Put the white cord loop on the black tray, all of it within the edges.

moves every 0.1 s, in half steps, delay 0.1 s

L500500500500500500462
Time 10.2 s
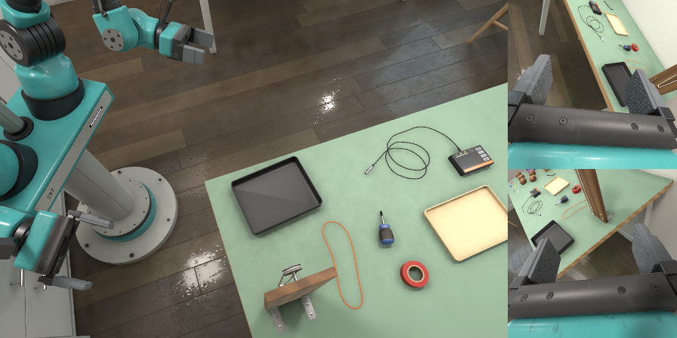C564 R434636278595524479476512404094 L471647411596519481488467406094

L504498486501504502500
L512496465503510503500
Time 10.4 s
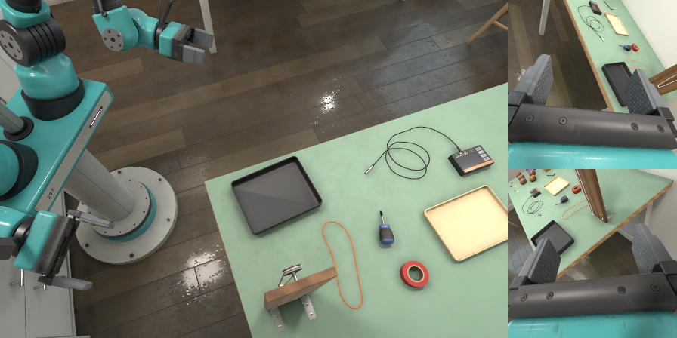C564 R434636278595524479476512404094 L471647411596519481488467406088

L522492438506516505500
L532488416509520508500
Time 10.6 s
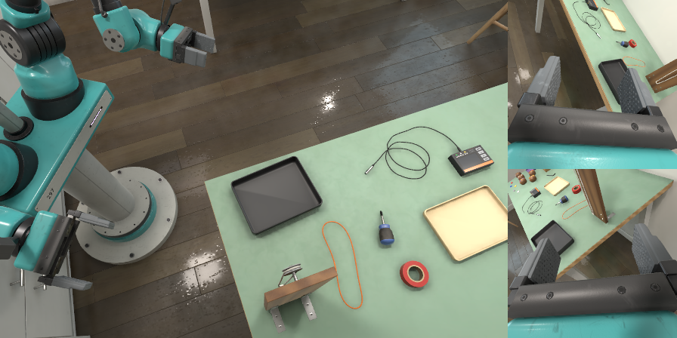C564 R434636278595524479476512404094 L473646406595521476484469406070

L534488403511524509500
L535488399511526509500
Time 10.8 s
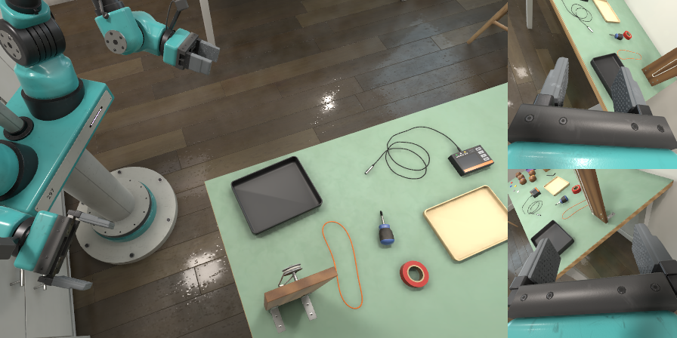C564 R434636278595524479476512404094 L477645396592525470477471407056

L535486399509526508500
L534486401509526508500
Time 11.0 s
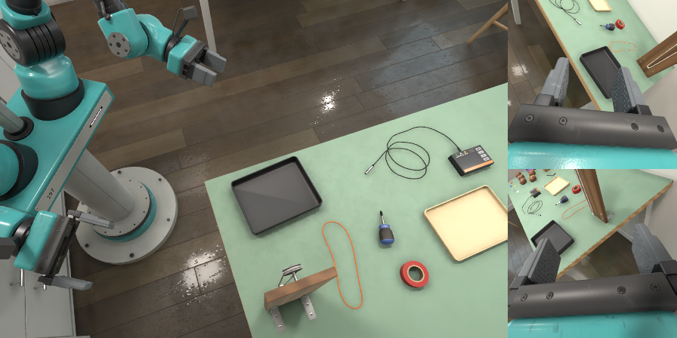C564 R434636278595524479476512404094 L481643385588529462469475408056

L535486401511528507500
L535488399512528505500
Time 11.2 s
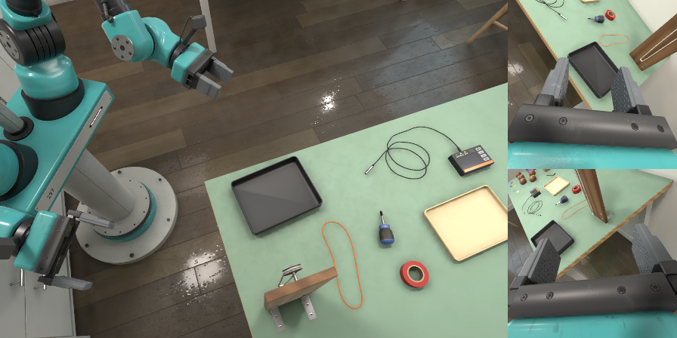C564 R434636278595524479476512404094 L485642374583533455461477411056

L535486399510526505500
L534486401510526505500
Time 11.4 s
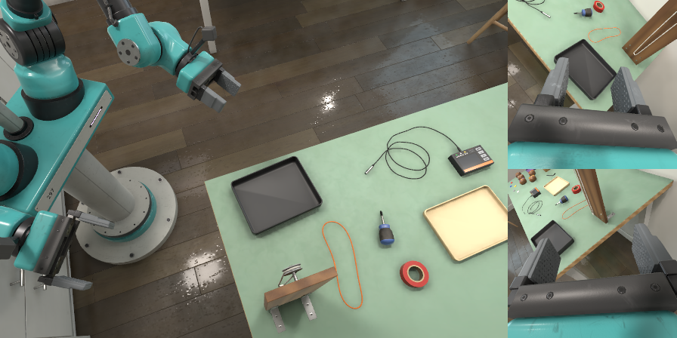C564 R434636278595524479476512404094 L488641363577537448452480414056

L535486399511526503500
L535486401511526501500
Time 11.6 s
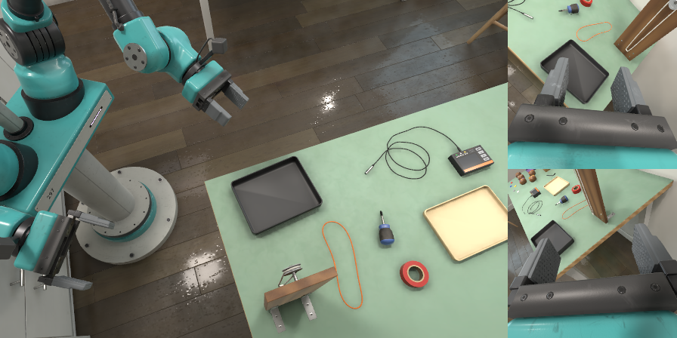C564 R434636278595524479476512404094 L492639352571540443444483419056

L535486399509526501500
L535486401509526501500
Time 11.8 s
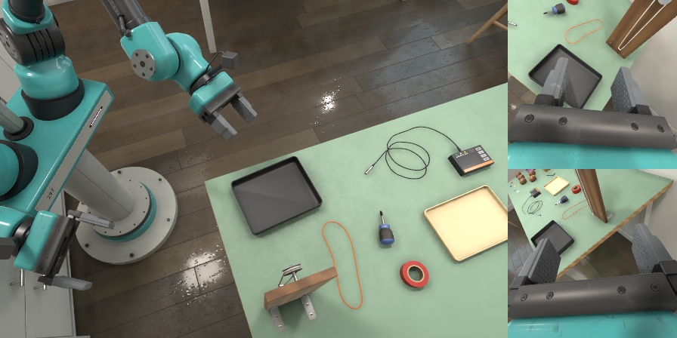C564 R434636278595524479476512404094 L496637341566543438437486424056

L535484401508526499500
L535482399508526498500
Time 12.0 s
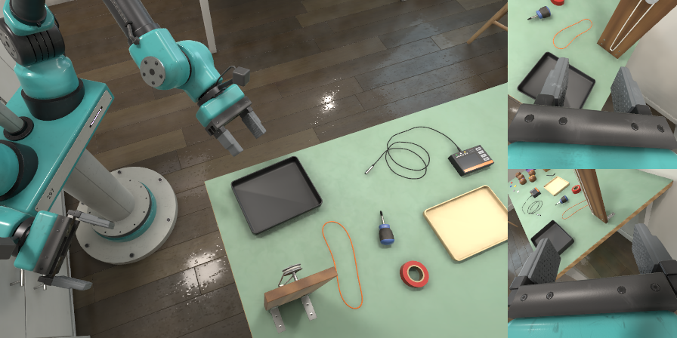C564 R434636278595524479476512404094 L500636330559545433430488430056

L533484399507526496500
L535484401507526496500
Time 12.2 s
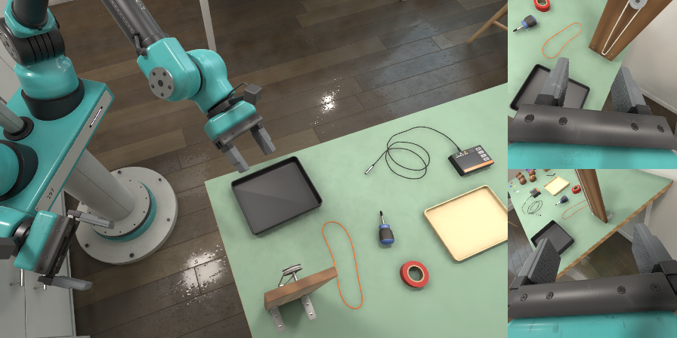C564 R434636278595524479476512404094 L504634319553547429423491437056

L535484401505524494500
L534484401504524492500
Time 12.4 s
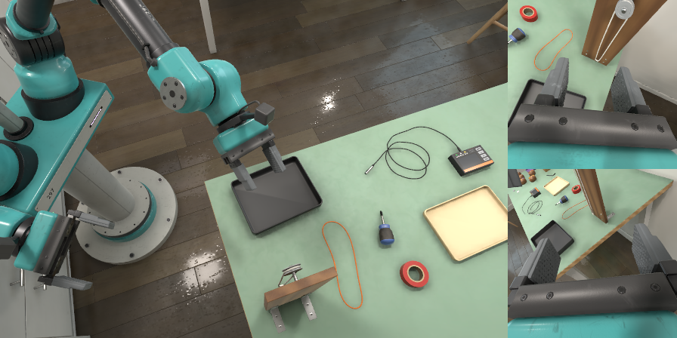C564 R434636278595524479476512404094 L508633308546548426417494444056

L529486419501520491500
L522490443499514492500
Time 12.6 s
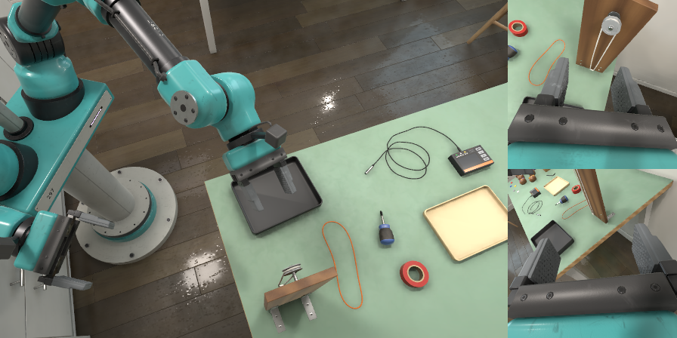C564 R434636278595524479476512404094 L511631298541548423412497452056

L514494466501508496500
hold
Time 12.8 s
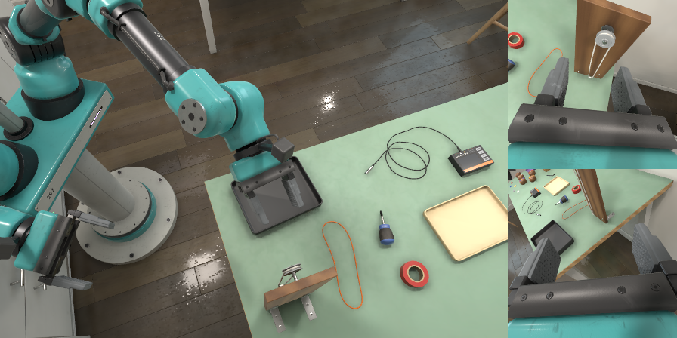C564 R434636278595524479476512404094 L513630293539547421410499456056

hold
L500504500
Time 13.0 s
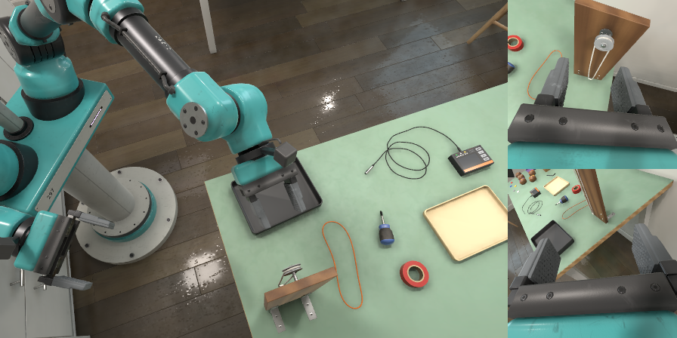C564 R434636278595524479476512404094 L513630292539547421410500456056

L501522489502502499500
L502542480504504501500
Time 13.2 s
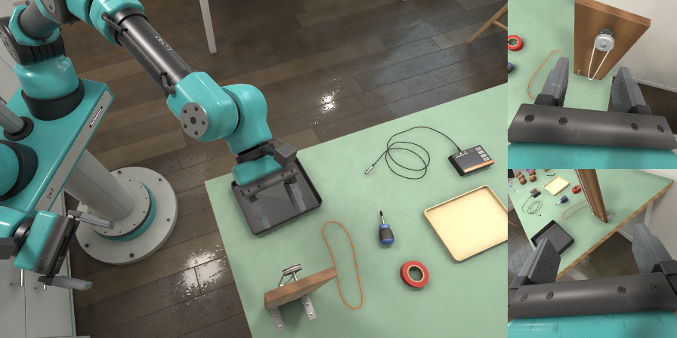C564 R434636278595524479476512404094 L513630291539547421410500456056

L503564470508506504500
L504576465508506504500
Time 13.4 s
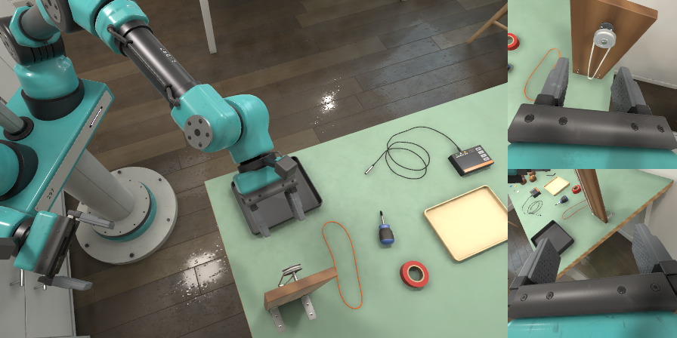C564 R434636278595524479476512404094 L514636289537549421409500458056

L504580459508506504500
L506570460508506504500
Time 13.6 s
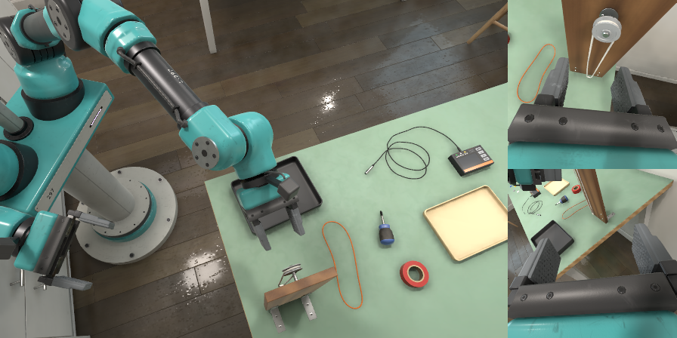C564 R434636278595524479476512404094 L514645285534553422408500460056

L508558460507506502500
L511546461506504500500
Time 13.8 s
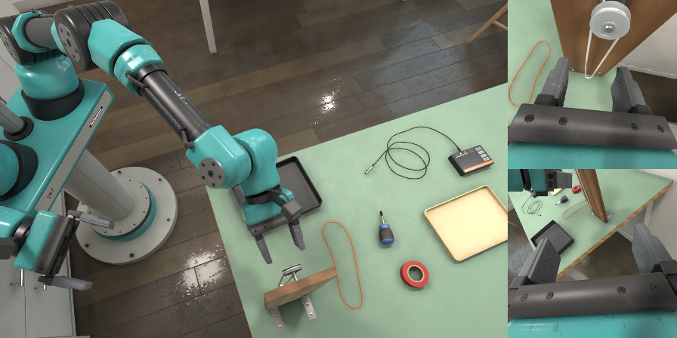C564 R434636278595524479476512404094 L515653280531556423407500463056

L509532463
L507522470
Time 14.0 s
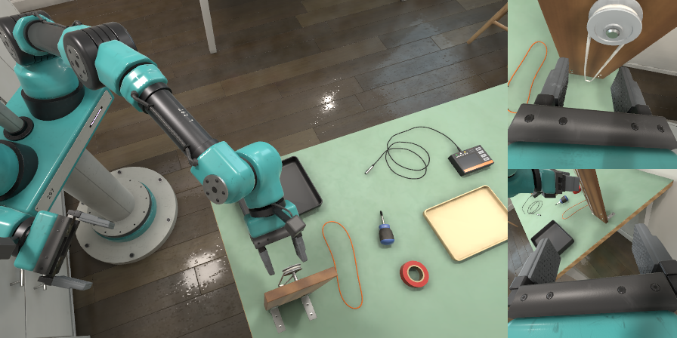C564 R434636278595524479476512404094 L516657276530557424407501464056

L507512477
L507508481
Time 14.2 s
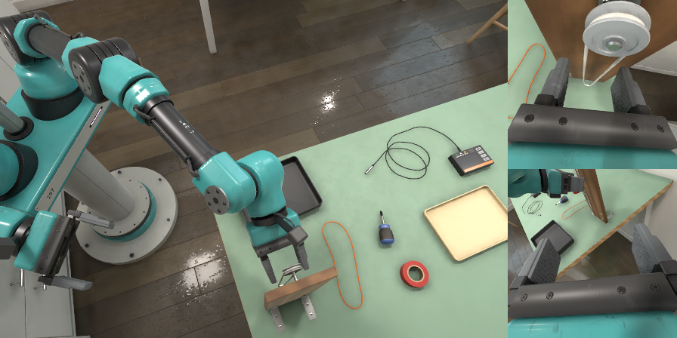C564 R434636278595524479476512404094 L517659273530557424407501464056

hold
L501502497
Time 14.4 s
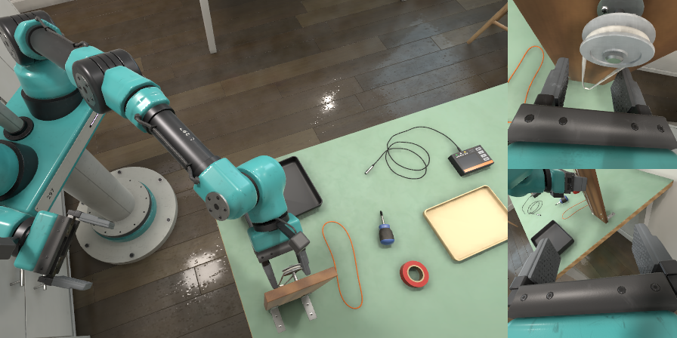C564 R434636278595524479476512404094 L517660271530557424407500464056

hold
L500502500502498499500
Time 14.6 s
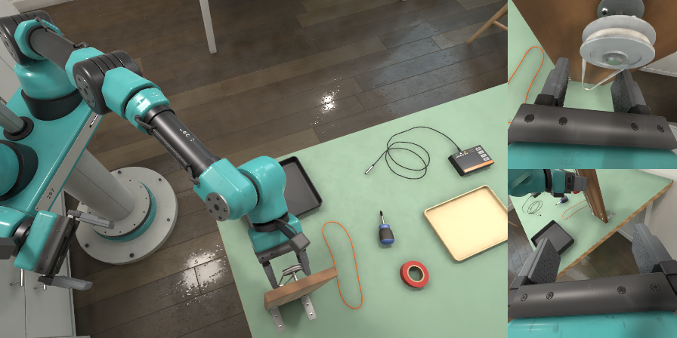C564 R434636278595524479476512404094 L517660271530557424407501464056

hold
L500498500500500500500
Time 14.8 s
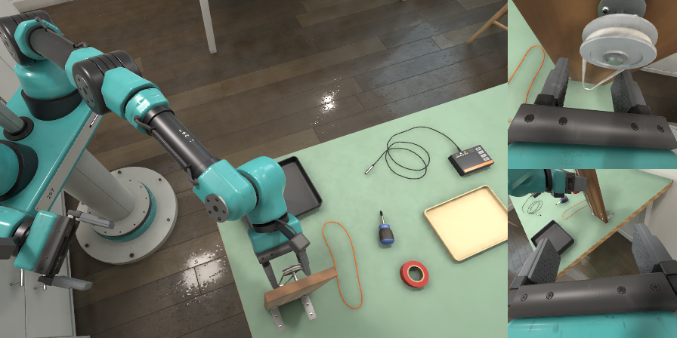C564 R434636278595524479476512404094 L517660271531558424407501463056

hold
hold
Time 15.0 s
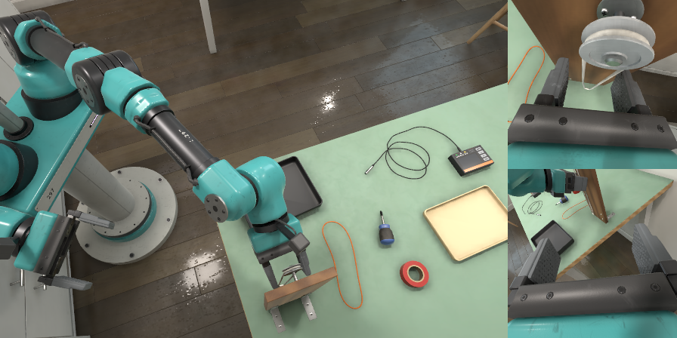C564 R434636278595524479476512404094 L517660271531557424407501463056

L500502500500500500460
L500500500500500500460
L500500500500500500460
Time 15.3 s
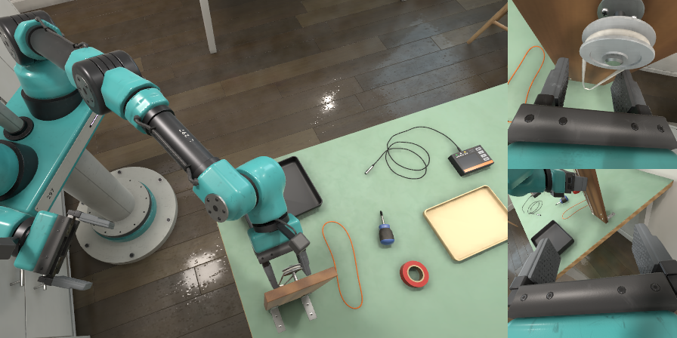C564 R434636278595524479476512404094 L517660271531557424407501463055

L500500500500500500460
L500500500500500500463
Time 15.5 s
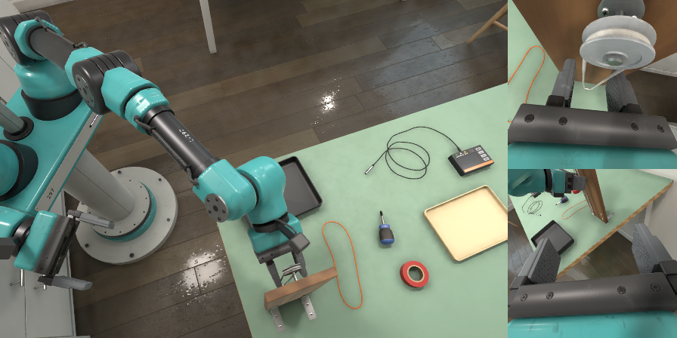C564 R434636278595524479476512404094 L517660271531557424407501463037

hold
hold
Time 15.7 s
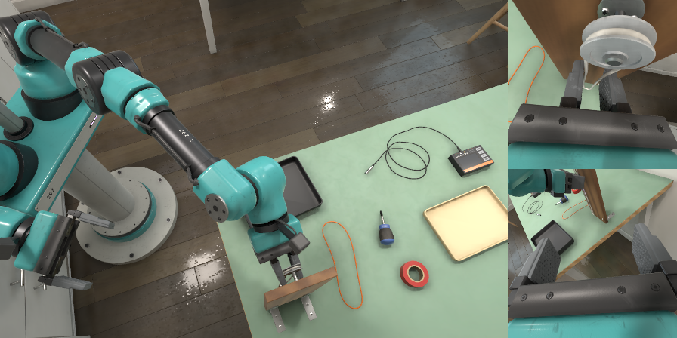C564 R434636278595524479476512404094 L517660271531557424407501463019

hold
hold
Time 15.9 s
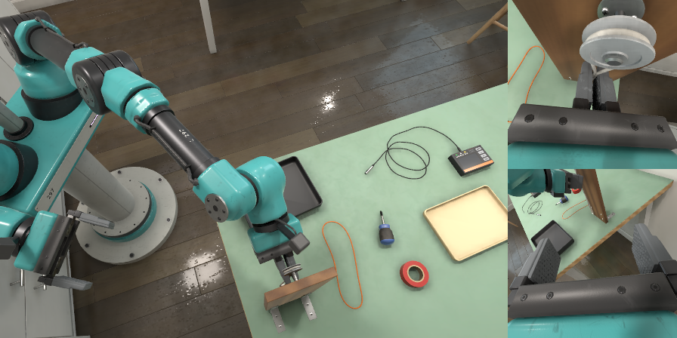C564 R434636278595524479476512404094 L517660271531557424407501463004

hold
hold
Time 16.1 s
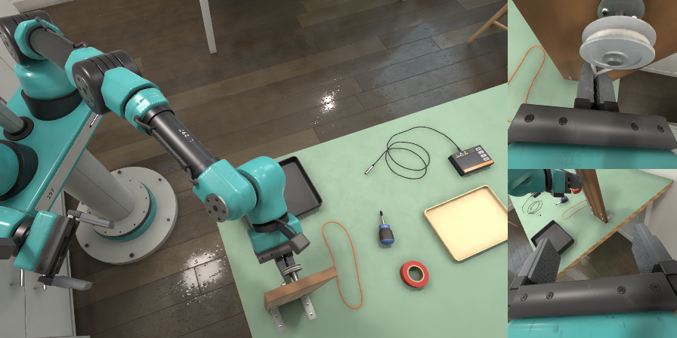C564 R434636278595524479476512404094 L517660271531557424407501463004

hold
hold
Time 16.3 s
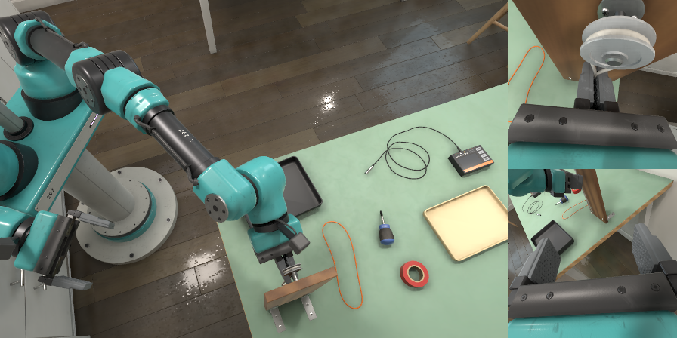C564 R434636278595524479476512404094 L517660271531557424407501463004

L495494512
L491486524503502501500
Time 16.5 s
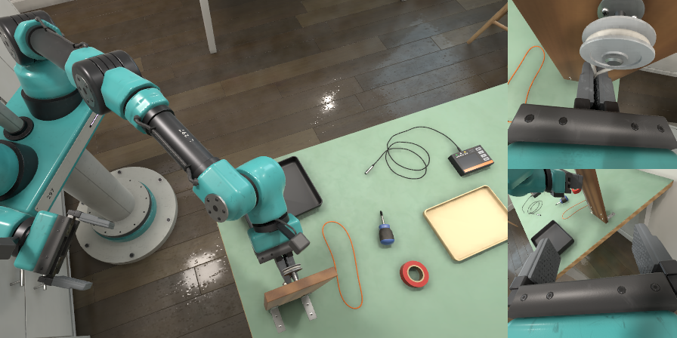C564 R434636278595524479476512404094 L517660271531557424407501463004

L488476533503502503500
L486472534503502503500
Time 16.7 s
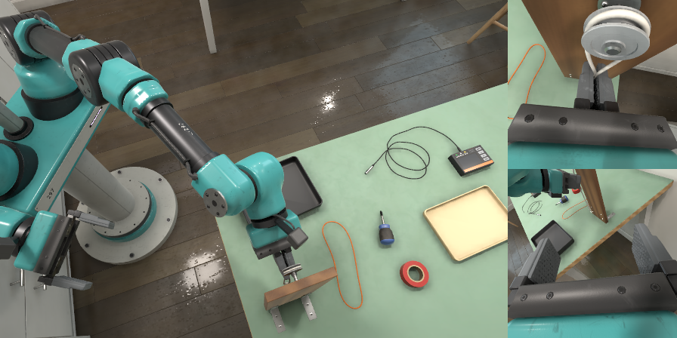C564 R434636278595524479476512404094 L517658274530558424407501463004

L488458533503502501500
L488450529503504501500
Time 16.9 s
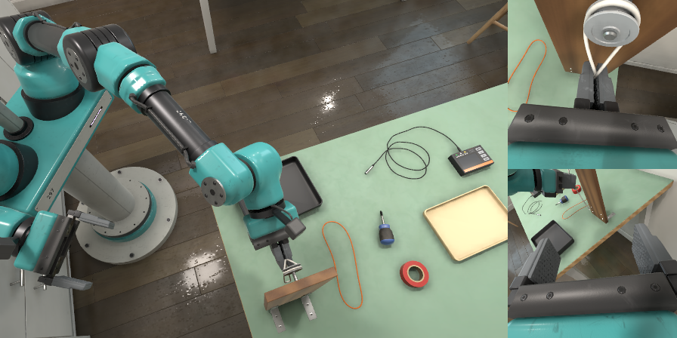C564 R434636278595524479476512404094 L515655278529559425407500464004

L492438519
L496432508
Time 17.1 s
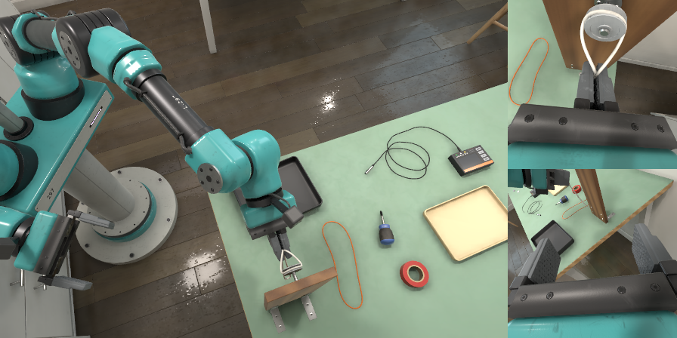C564 R434636278595524479476512404094 L514650281528560425406500465004

L499428503
L501424502
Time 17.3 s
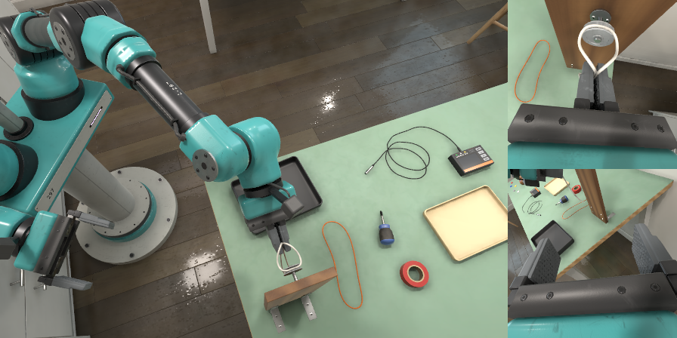C564 R434636278595524479476512404094 L513642282528560425406500465004

L501426502
L498432507500498500500
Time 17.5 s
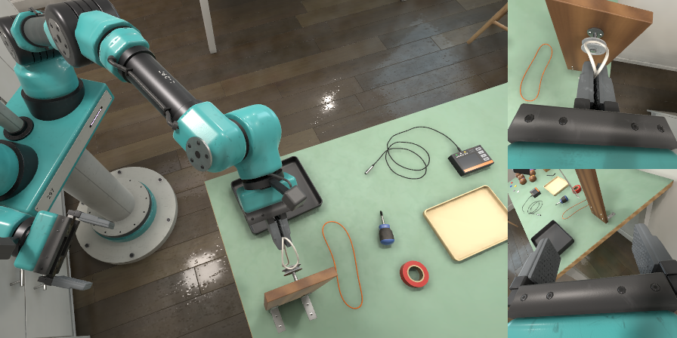C564 R434636278595524479476512404094 L513634282528560425406500465004

L492450521502498499500
L486472536504498501500
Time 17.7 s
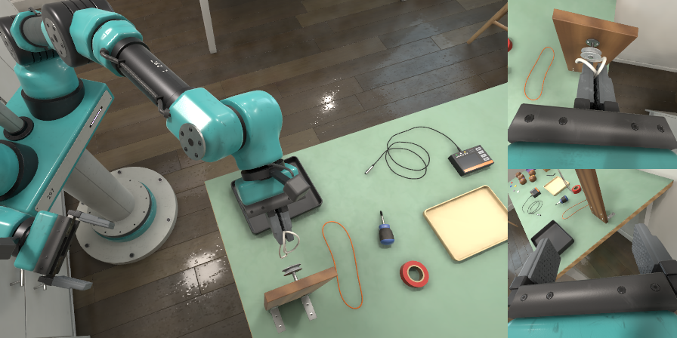C564 R434636278595524479476512404094 L513626283528560425406500465004

L485498547505498503500
L487520552506496505500
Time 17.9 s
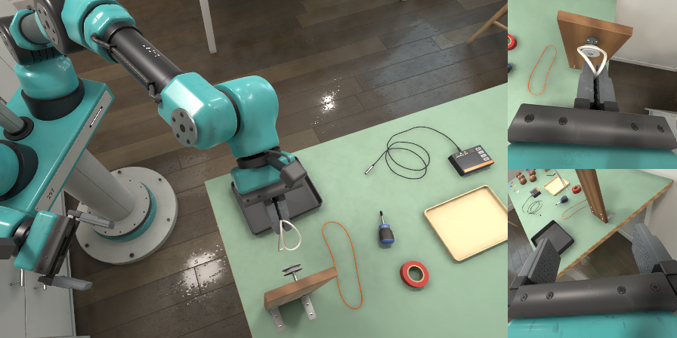C564 R434636278595524479476512404094 L512623287529561426407501464004

L489544558508494506500
L489564564510492505500
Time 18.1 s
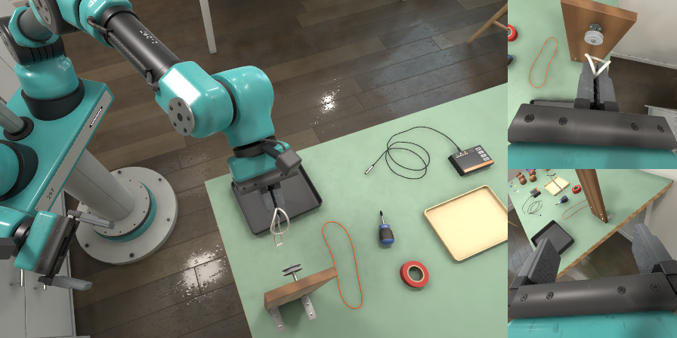C564 R434636278595524479476512404094 L510625292529563428407500463004

L490580568508490506500
L492584568508488506500
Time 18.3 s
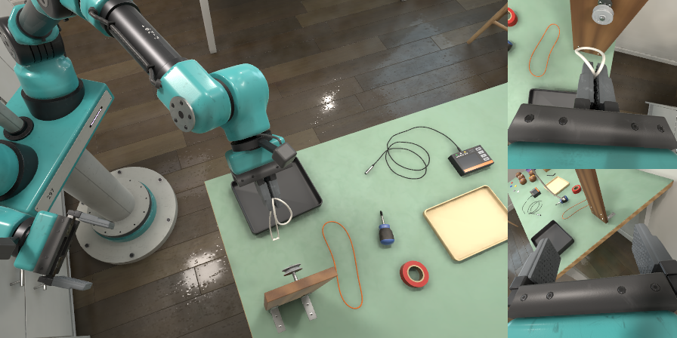C564 R434636278595524479476512404094 L509632299530566431408499460004

L494588567508488504500
L493588565505488503500
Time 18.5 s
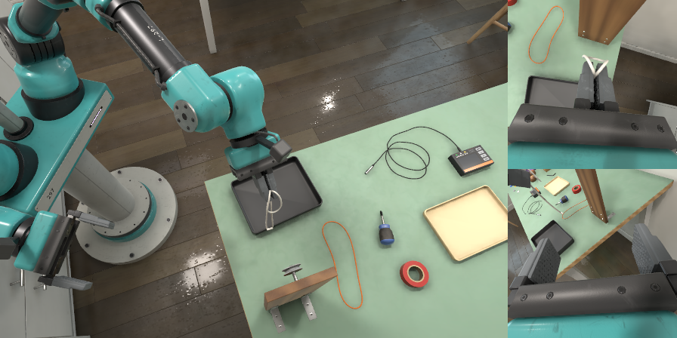C564 R434636278595524479476512404094 L508641307531568434410499456003

L494588554505490503500
L495592544505492503500
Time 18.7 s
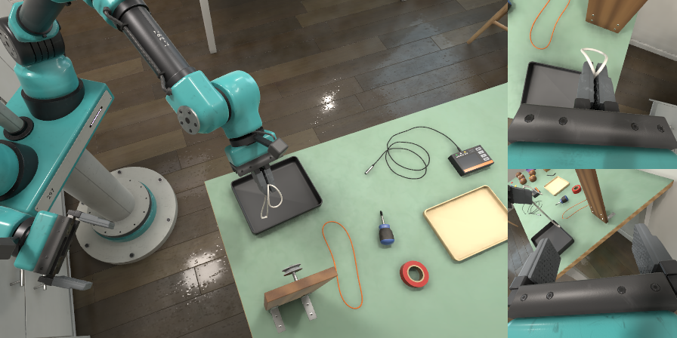C564 R434636278595524479476512404094 L507651314534570437412499452003

L498588528505496503500
L499582517503498503500
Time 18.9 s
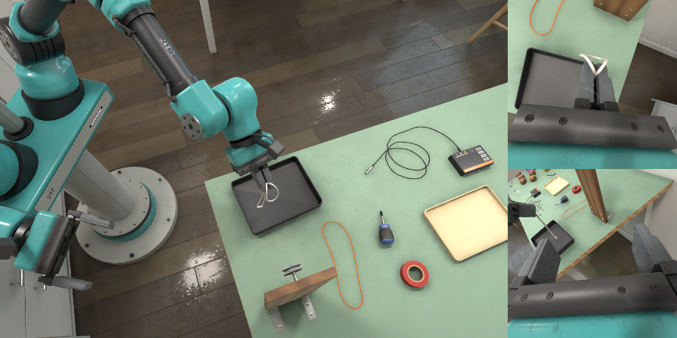C564 R434636278595524479476512404094 L507661319535571439414499449003

L497564505
L501540502502498499500
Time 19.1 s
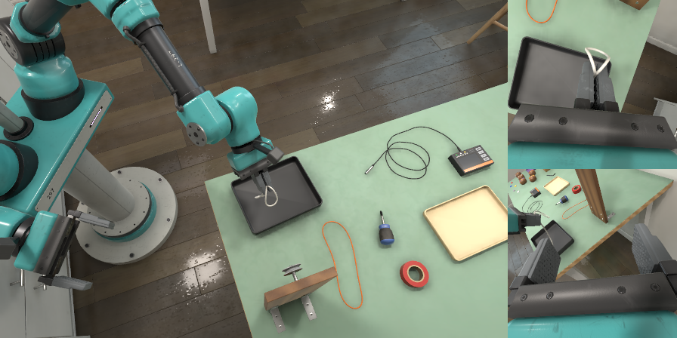C564 R434636278595524479476512404094 L507670321535573440414498448003

L500522500
hold
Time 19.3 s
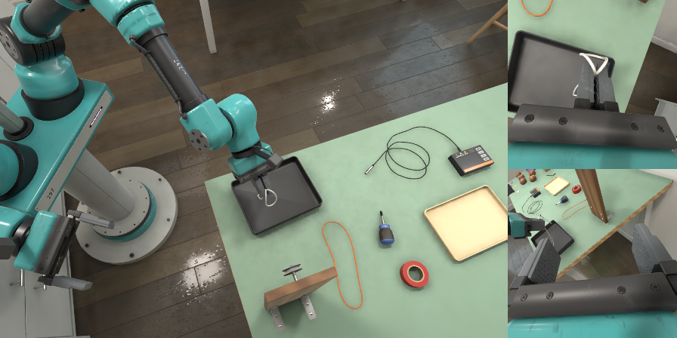C564 R434636278595524479476512404094 L507675321535573441415499448003

L500500500
hold
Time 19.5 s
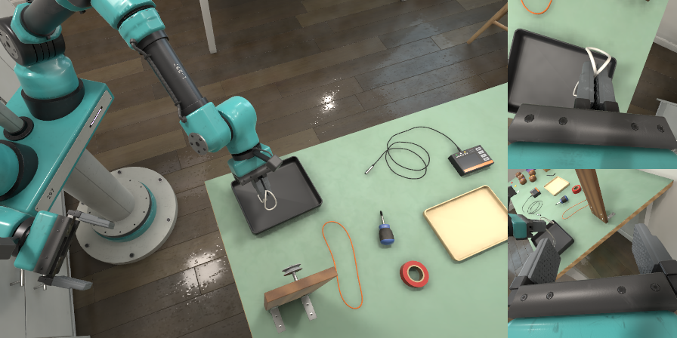C564 R434636278595524479476512404094 L507676321535573441415499448003

hold
hold
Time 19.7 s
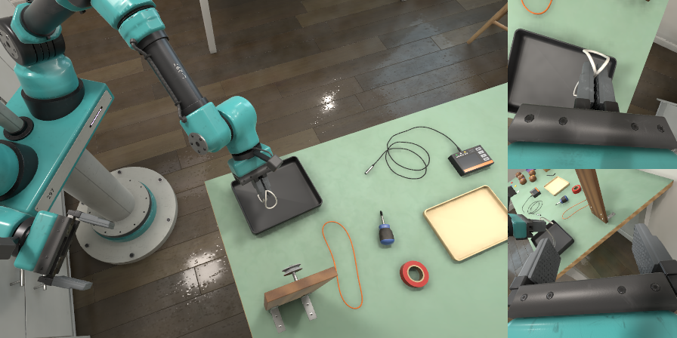C564 R434636278595524479476512404094 L507676321535573441415499448003

hold
L507514510501500502500
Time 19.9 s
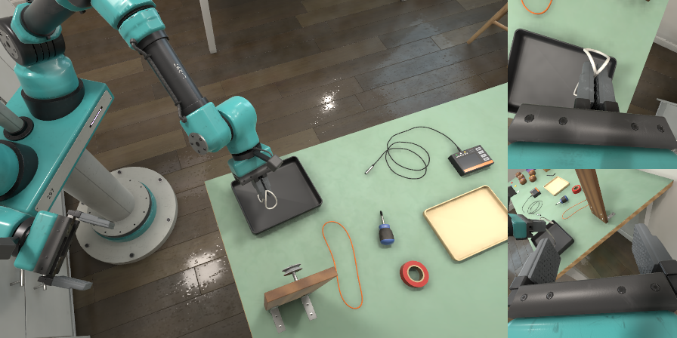C564 R434636278595524479476512404094 L507676321535573441415499448003

L514528523
L520538531503500501500
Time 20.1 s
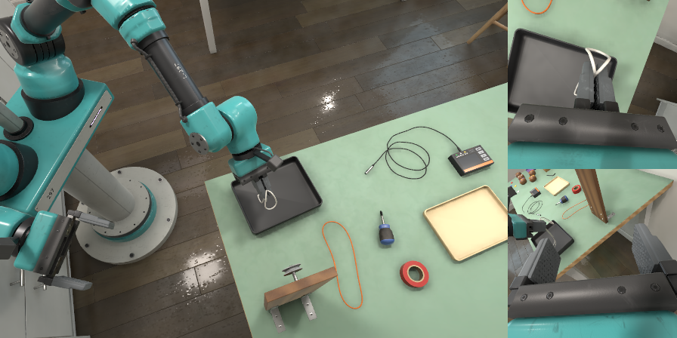C564 R434636278595524479476512404094 L507677322535573442415499447003

L524542534503498501500
L525548538503498501500
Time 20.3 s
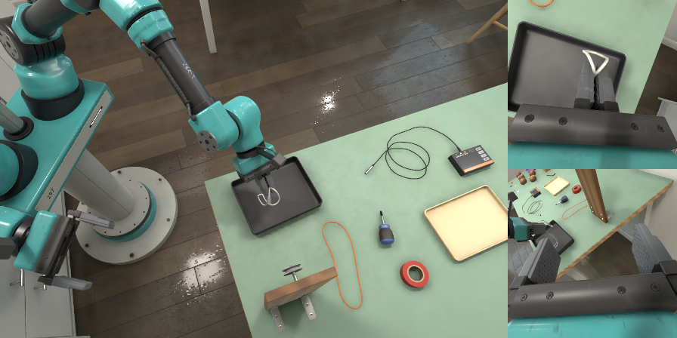C564 R434636278595524479476512404094 L509681325535574442415499447003

L524546536503498501500
L525548538504498501500
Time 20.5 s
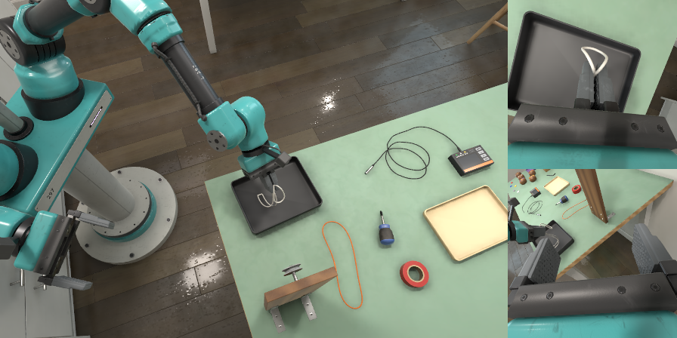C564 R434636278595524479476512404094 L512686329535574443415499447003

L524546536
L520538531502498499500
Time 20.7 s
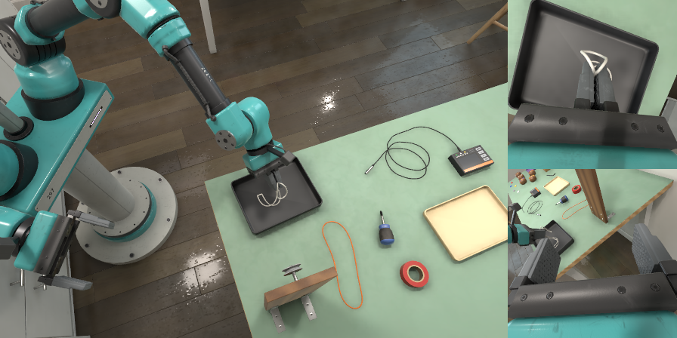C564 R434636278595524479476512404094 L515691333535575444416499446003

L513528521
L507512510
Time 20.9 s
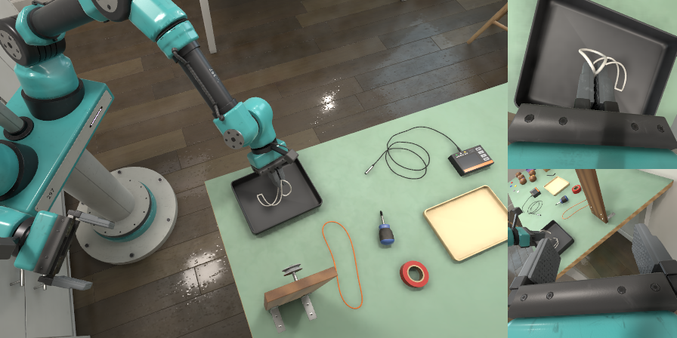C564 R434636278595524479476512404094 L517696337535576445416499445003

L503504503
hold
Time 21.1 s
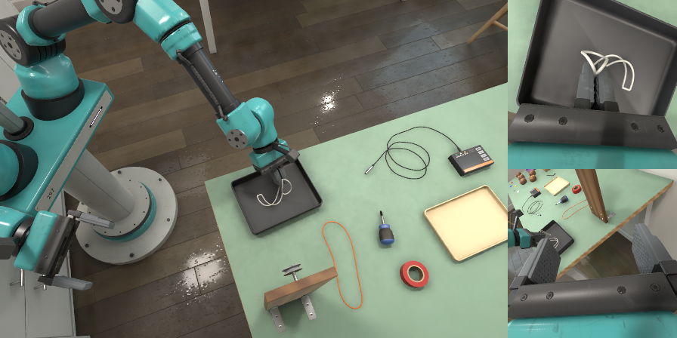C564 R434636278595524479476512404094 L518698338535576445416500445003

hold
hold
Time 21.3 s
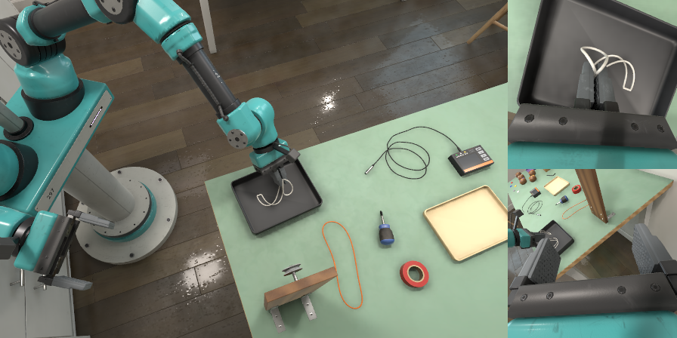C564 R434636278595524479476512404094 L518698338535576445416500445003

hold
hold
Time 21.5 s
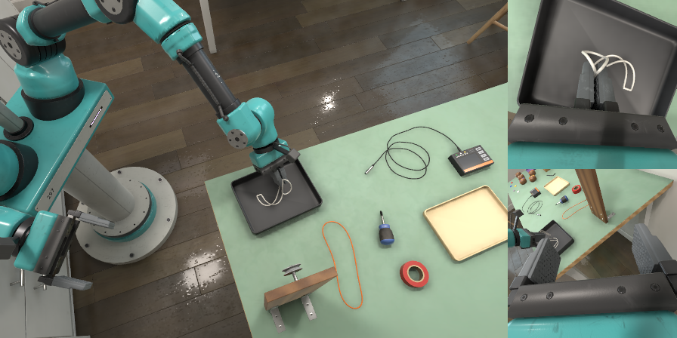C564 R434636278595524479476512404094 L518698338535576445416500445003

hold
hold
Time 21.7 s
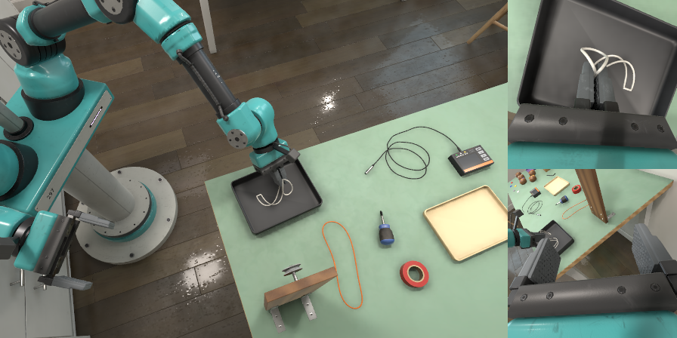C564 R434636278595524479476512404094 L518698338535576445416500445003

hold
hold
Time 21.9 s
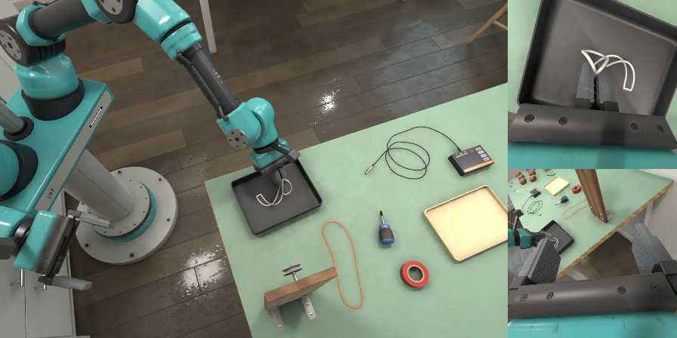C564 R434636278595524479476512404094 L518698338535576445416500445003

L500500500500500500537
hold
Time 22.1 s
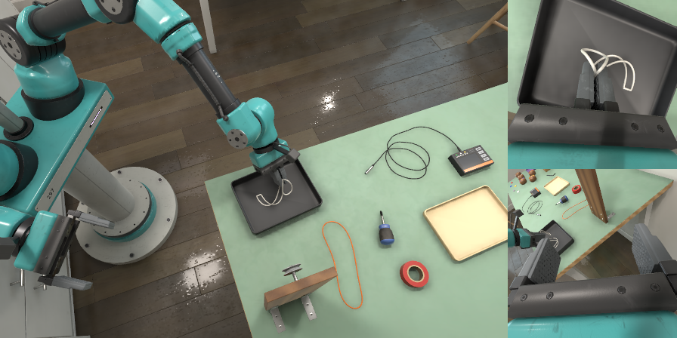C564 R434636278595524479476512404094 L518698338535576445416500445003

hold
hold
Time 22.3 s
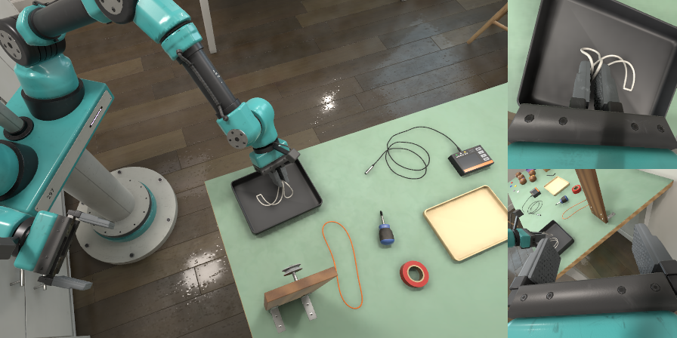C564 R434636278595524479476512404094 L518698338536576445416500445014

hold
hold
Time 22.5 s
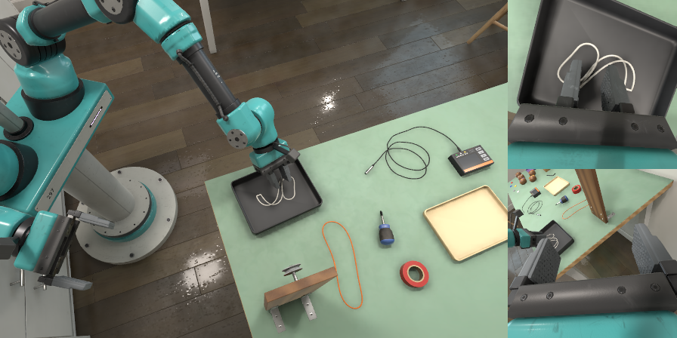C564 R434636278595524479476512404094 L518698338535576445416500445032

hold
hold
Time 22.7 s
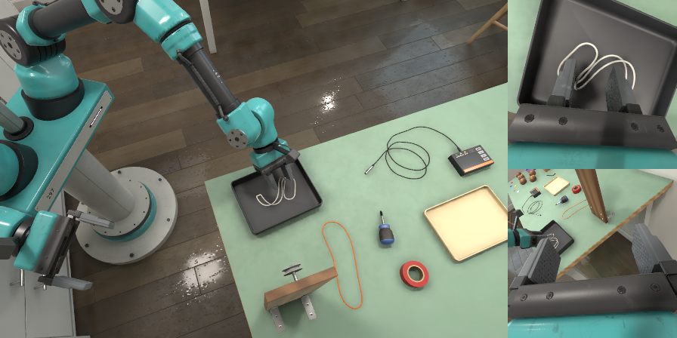C564 R434636278595524479476512404094 L518698338535576445416500445040

hold
hold
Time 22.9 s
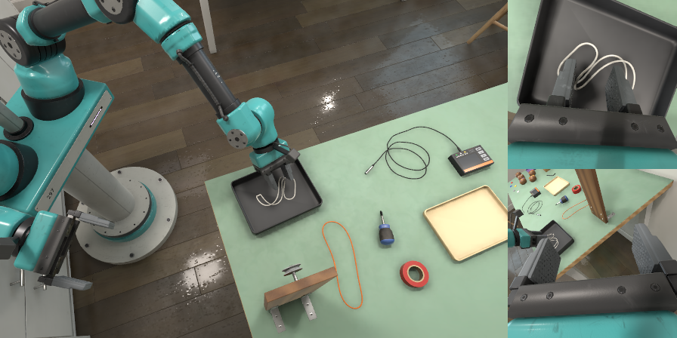C564 R434636278595524479476512404094 L518698338535576445416500445040

hold
L495480506
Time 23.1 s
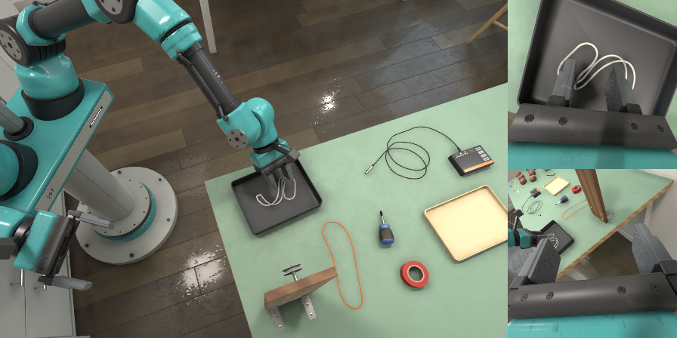C564 R434636278595524479476512404094 L518698338535576445416500445040

L493458511
L489436518
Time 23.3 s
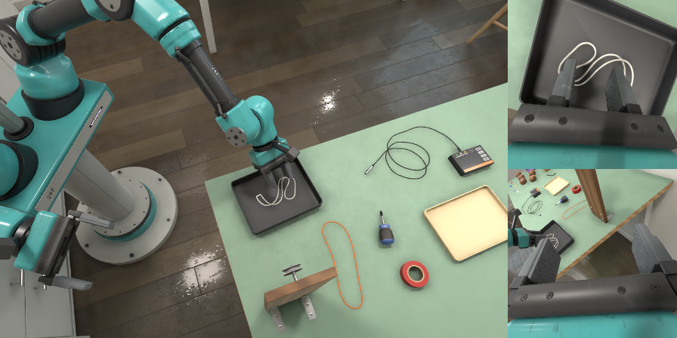C564 R434636278595524479476512404094 L518694339536576445416500445040

L486424521501502502500
L484414522
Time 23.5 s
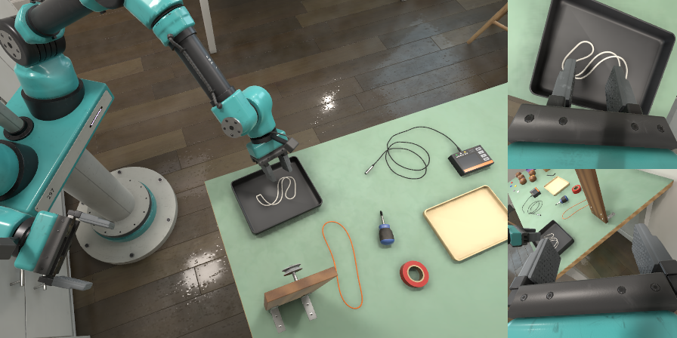C564 R434636278595524479476512404094 L516687341535576445416500445040

L486416521
L486416523499500498500
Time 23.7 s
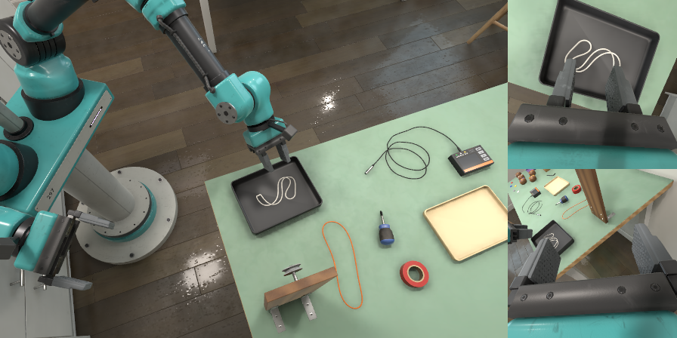C564 R434636278595524479476512404094 L515678344535576445416499446040

L488420523
L488436516
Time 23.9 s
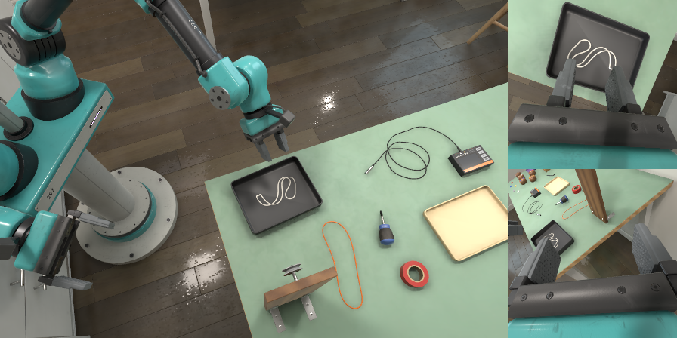C564 R434636278595524479476512404094 L513668346536576445416500446040

L493458511
L495480506
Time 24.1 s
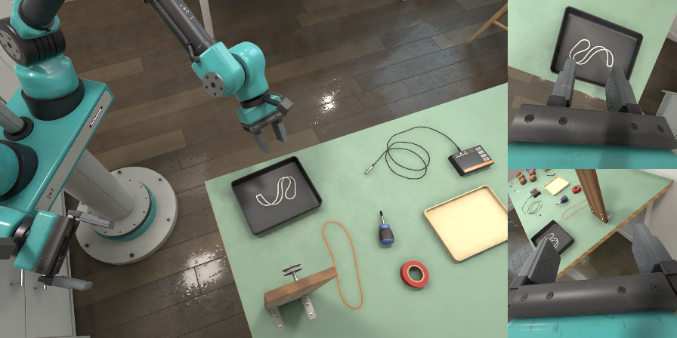C564 R434636278595524479476512404094 L512662348536576445416500446040

hold
hold
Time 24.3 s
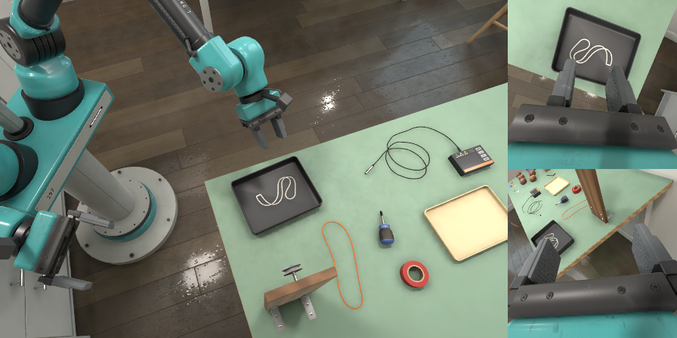C564 R434636278595524479476512404094 L512660348535576445416500446040

hold
hold
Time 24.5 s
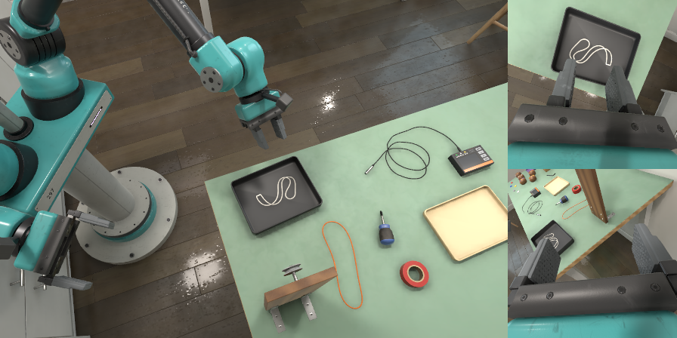C564 R434636278595524479476512404094 L512660348535576445416500446040

hold
hold
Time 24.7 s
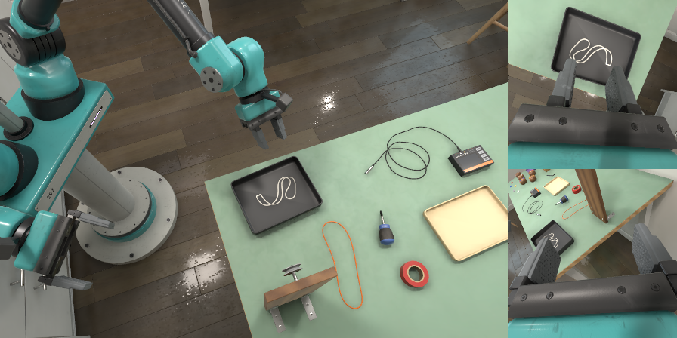C564 R434636278595524479476512404094 L512660348535576445416500446040

hold
hold
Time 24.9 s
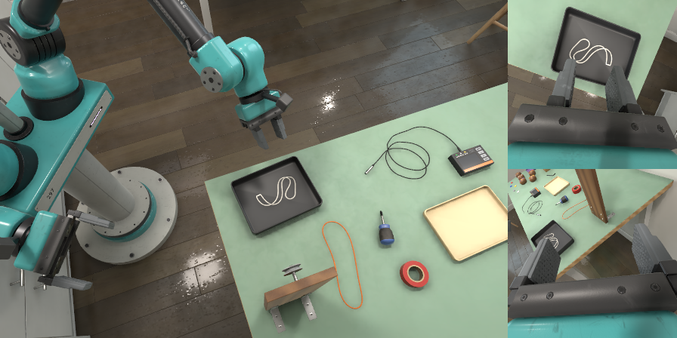C564 R434636278595524479476512404094 L512660348535576445416500446040

done
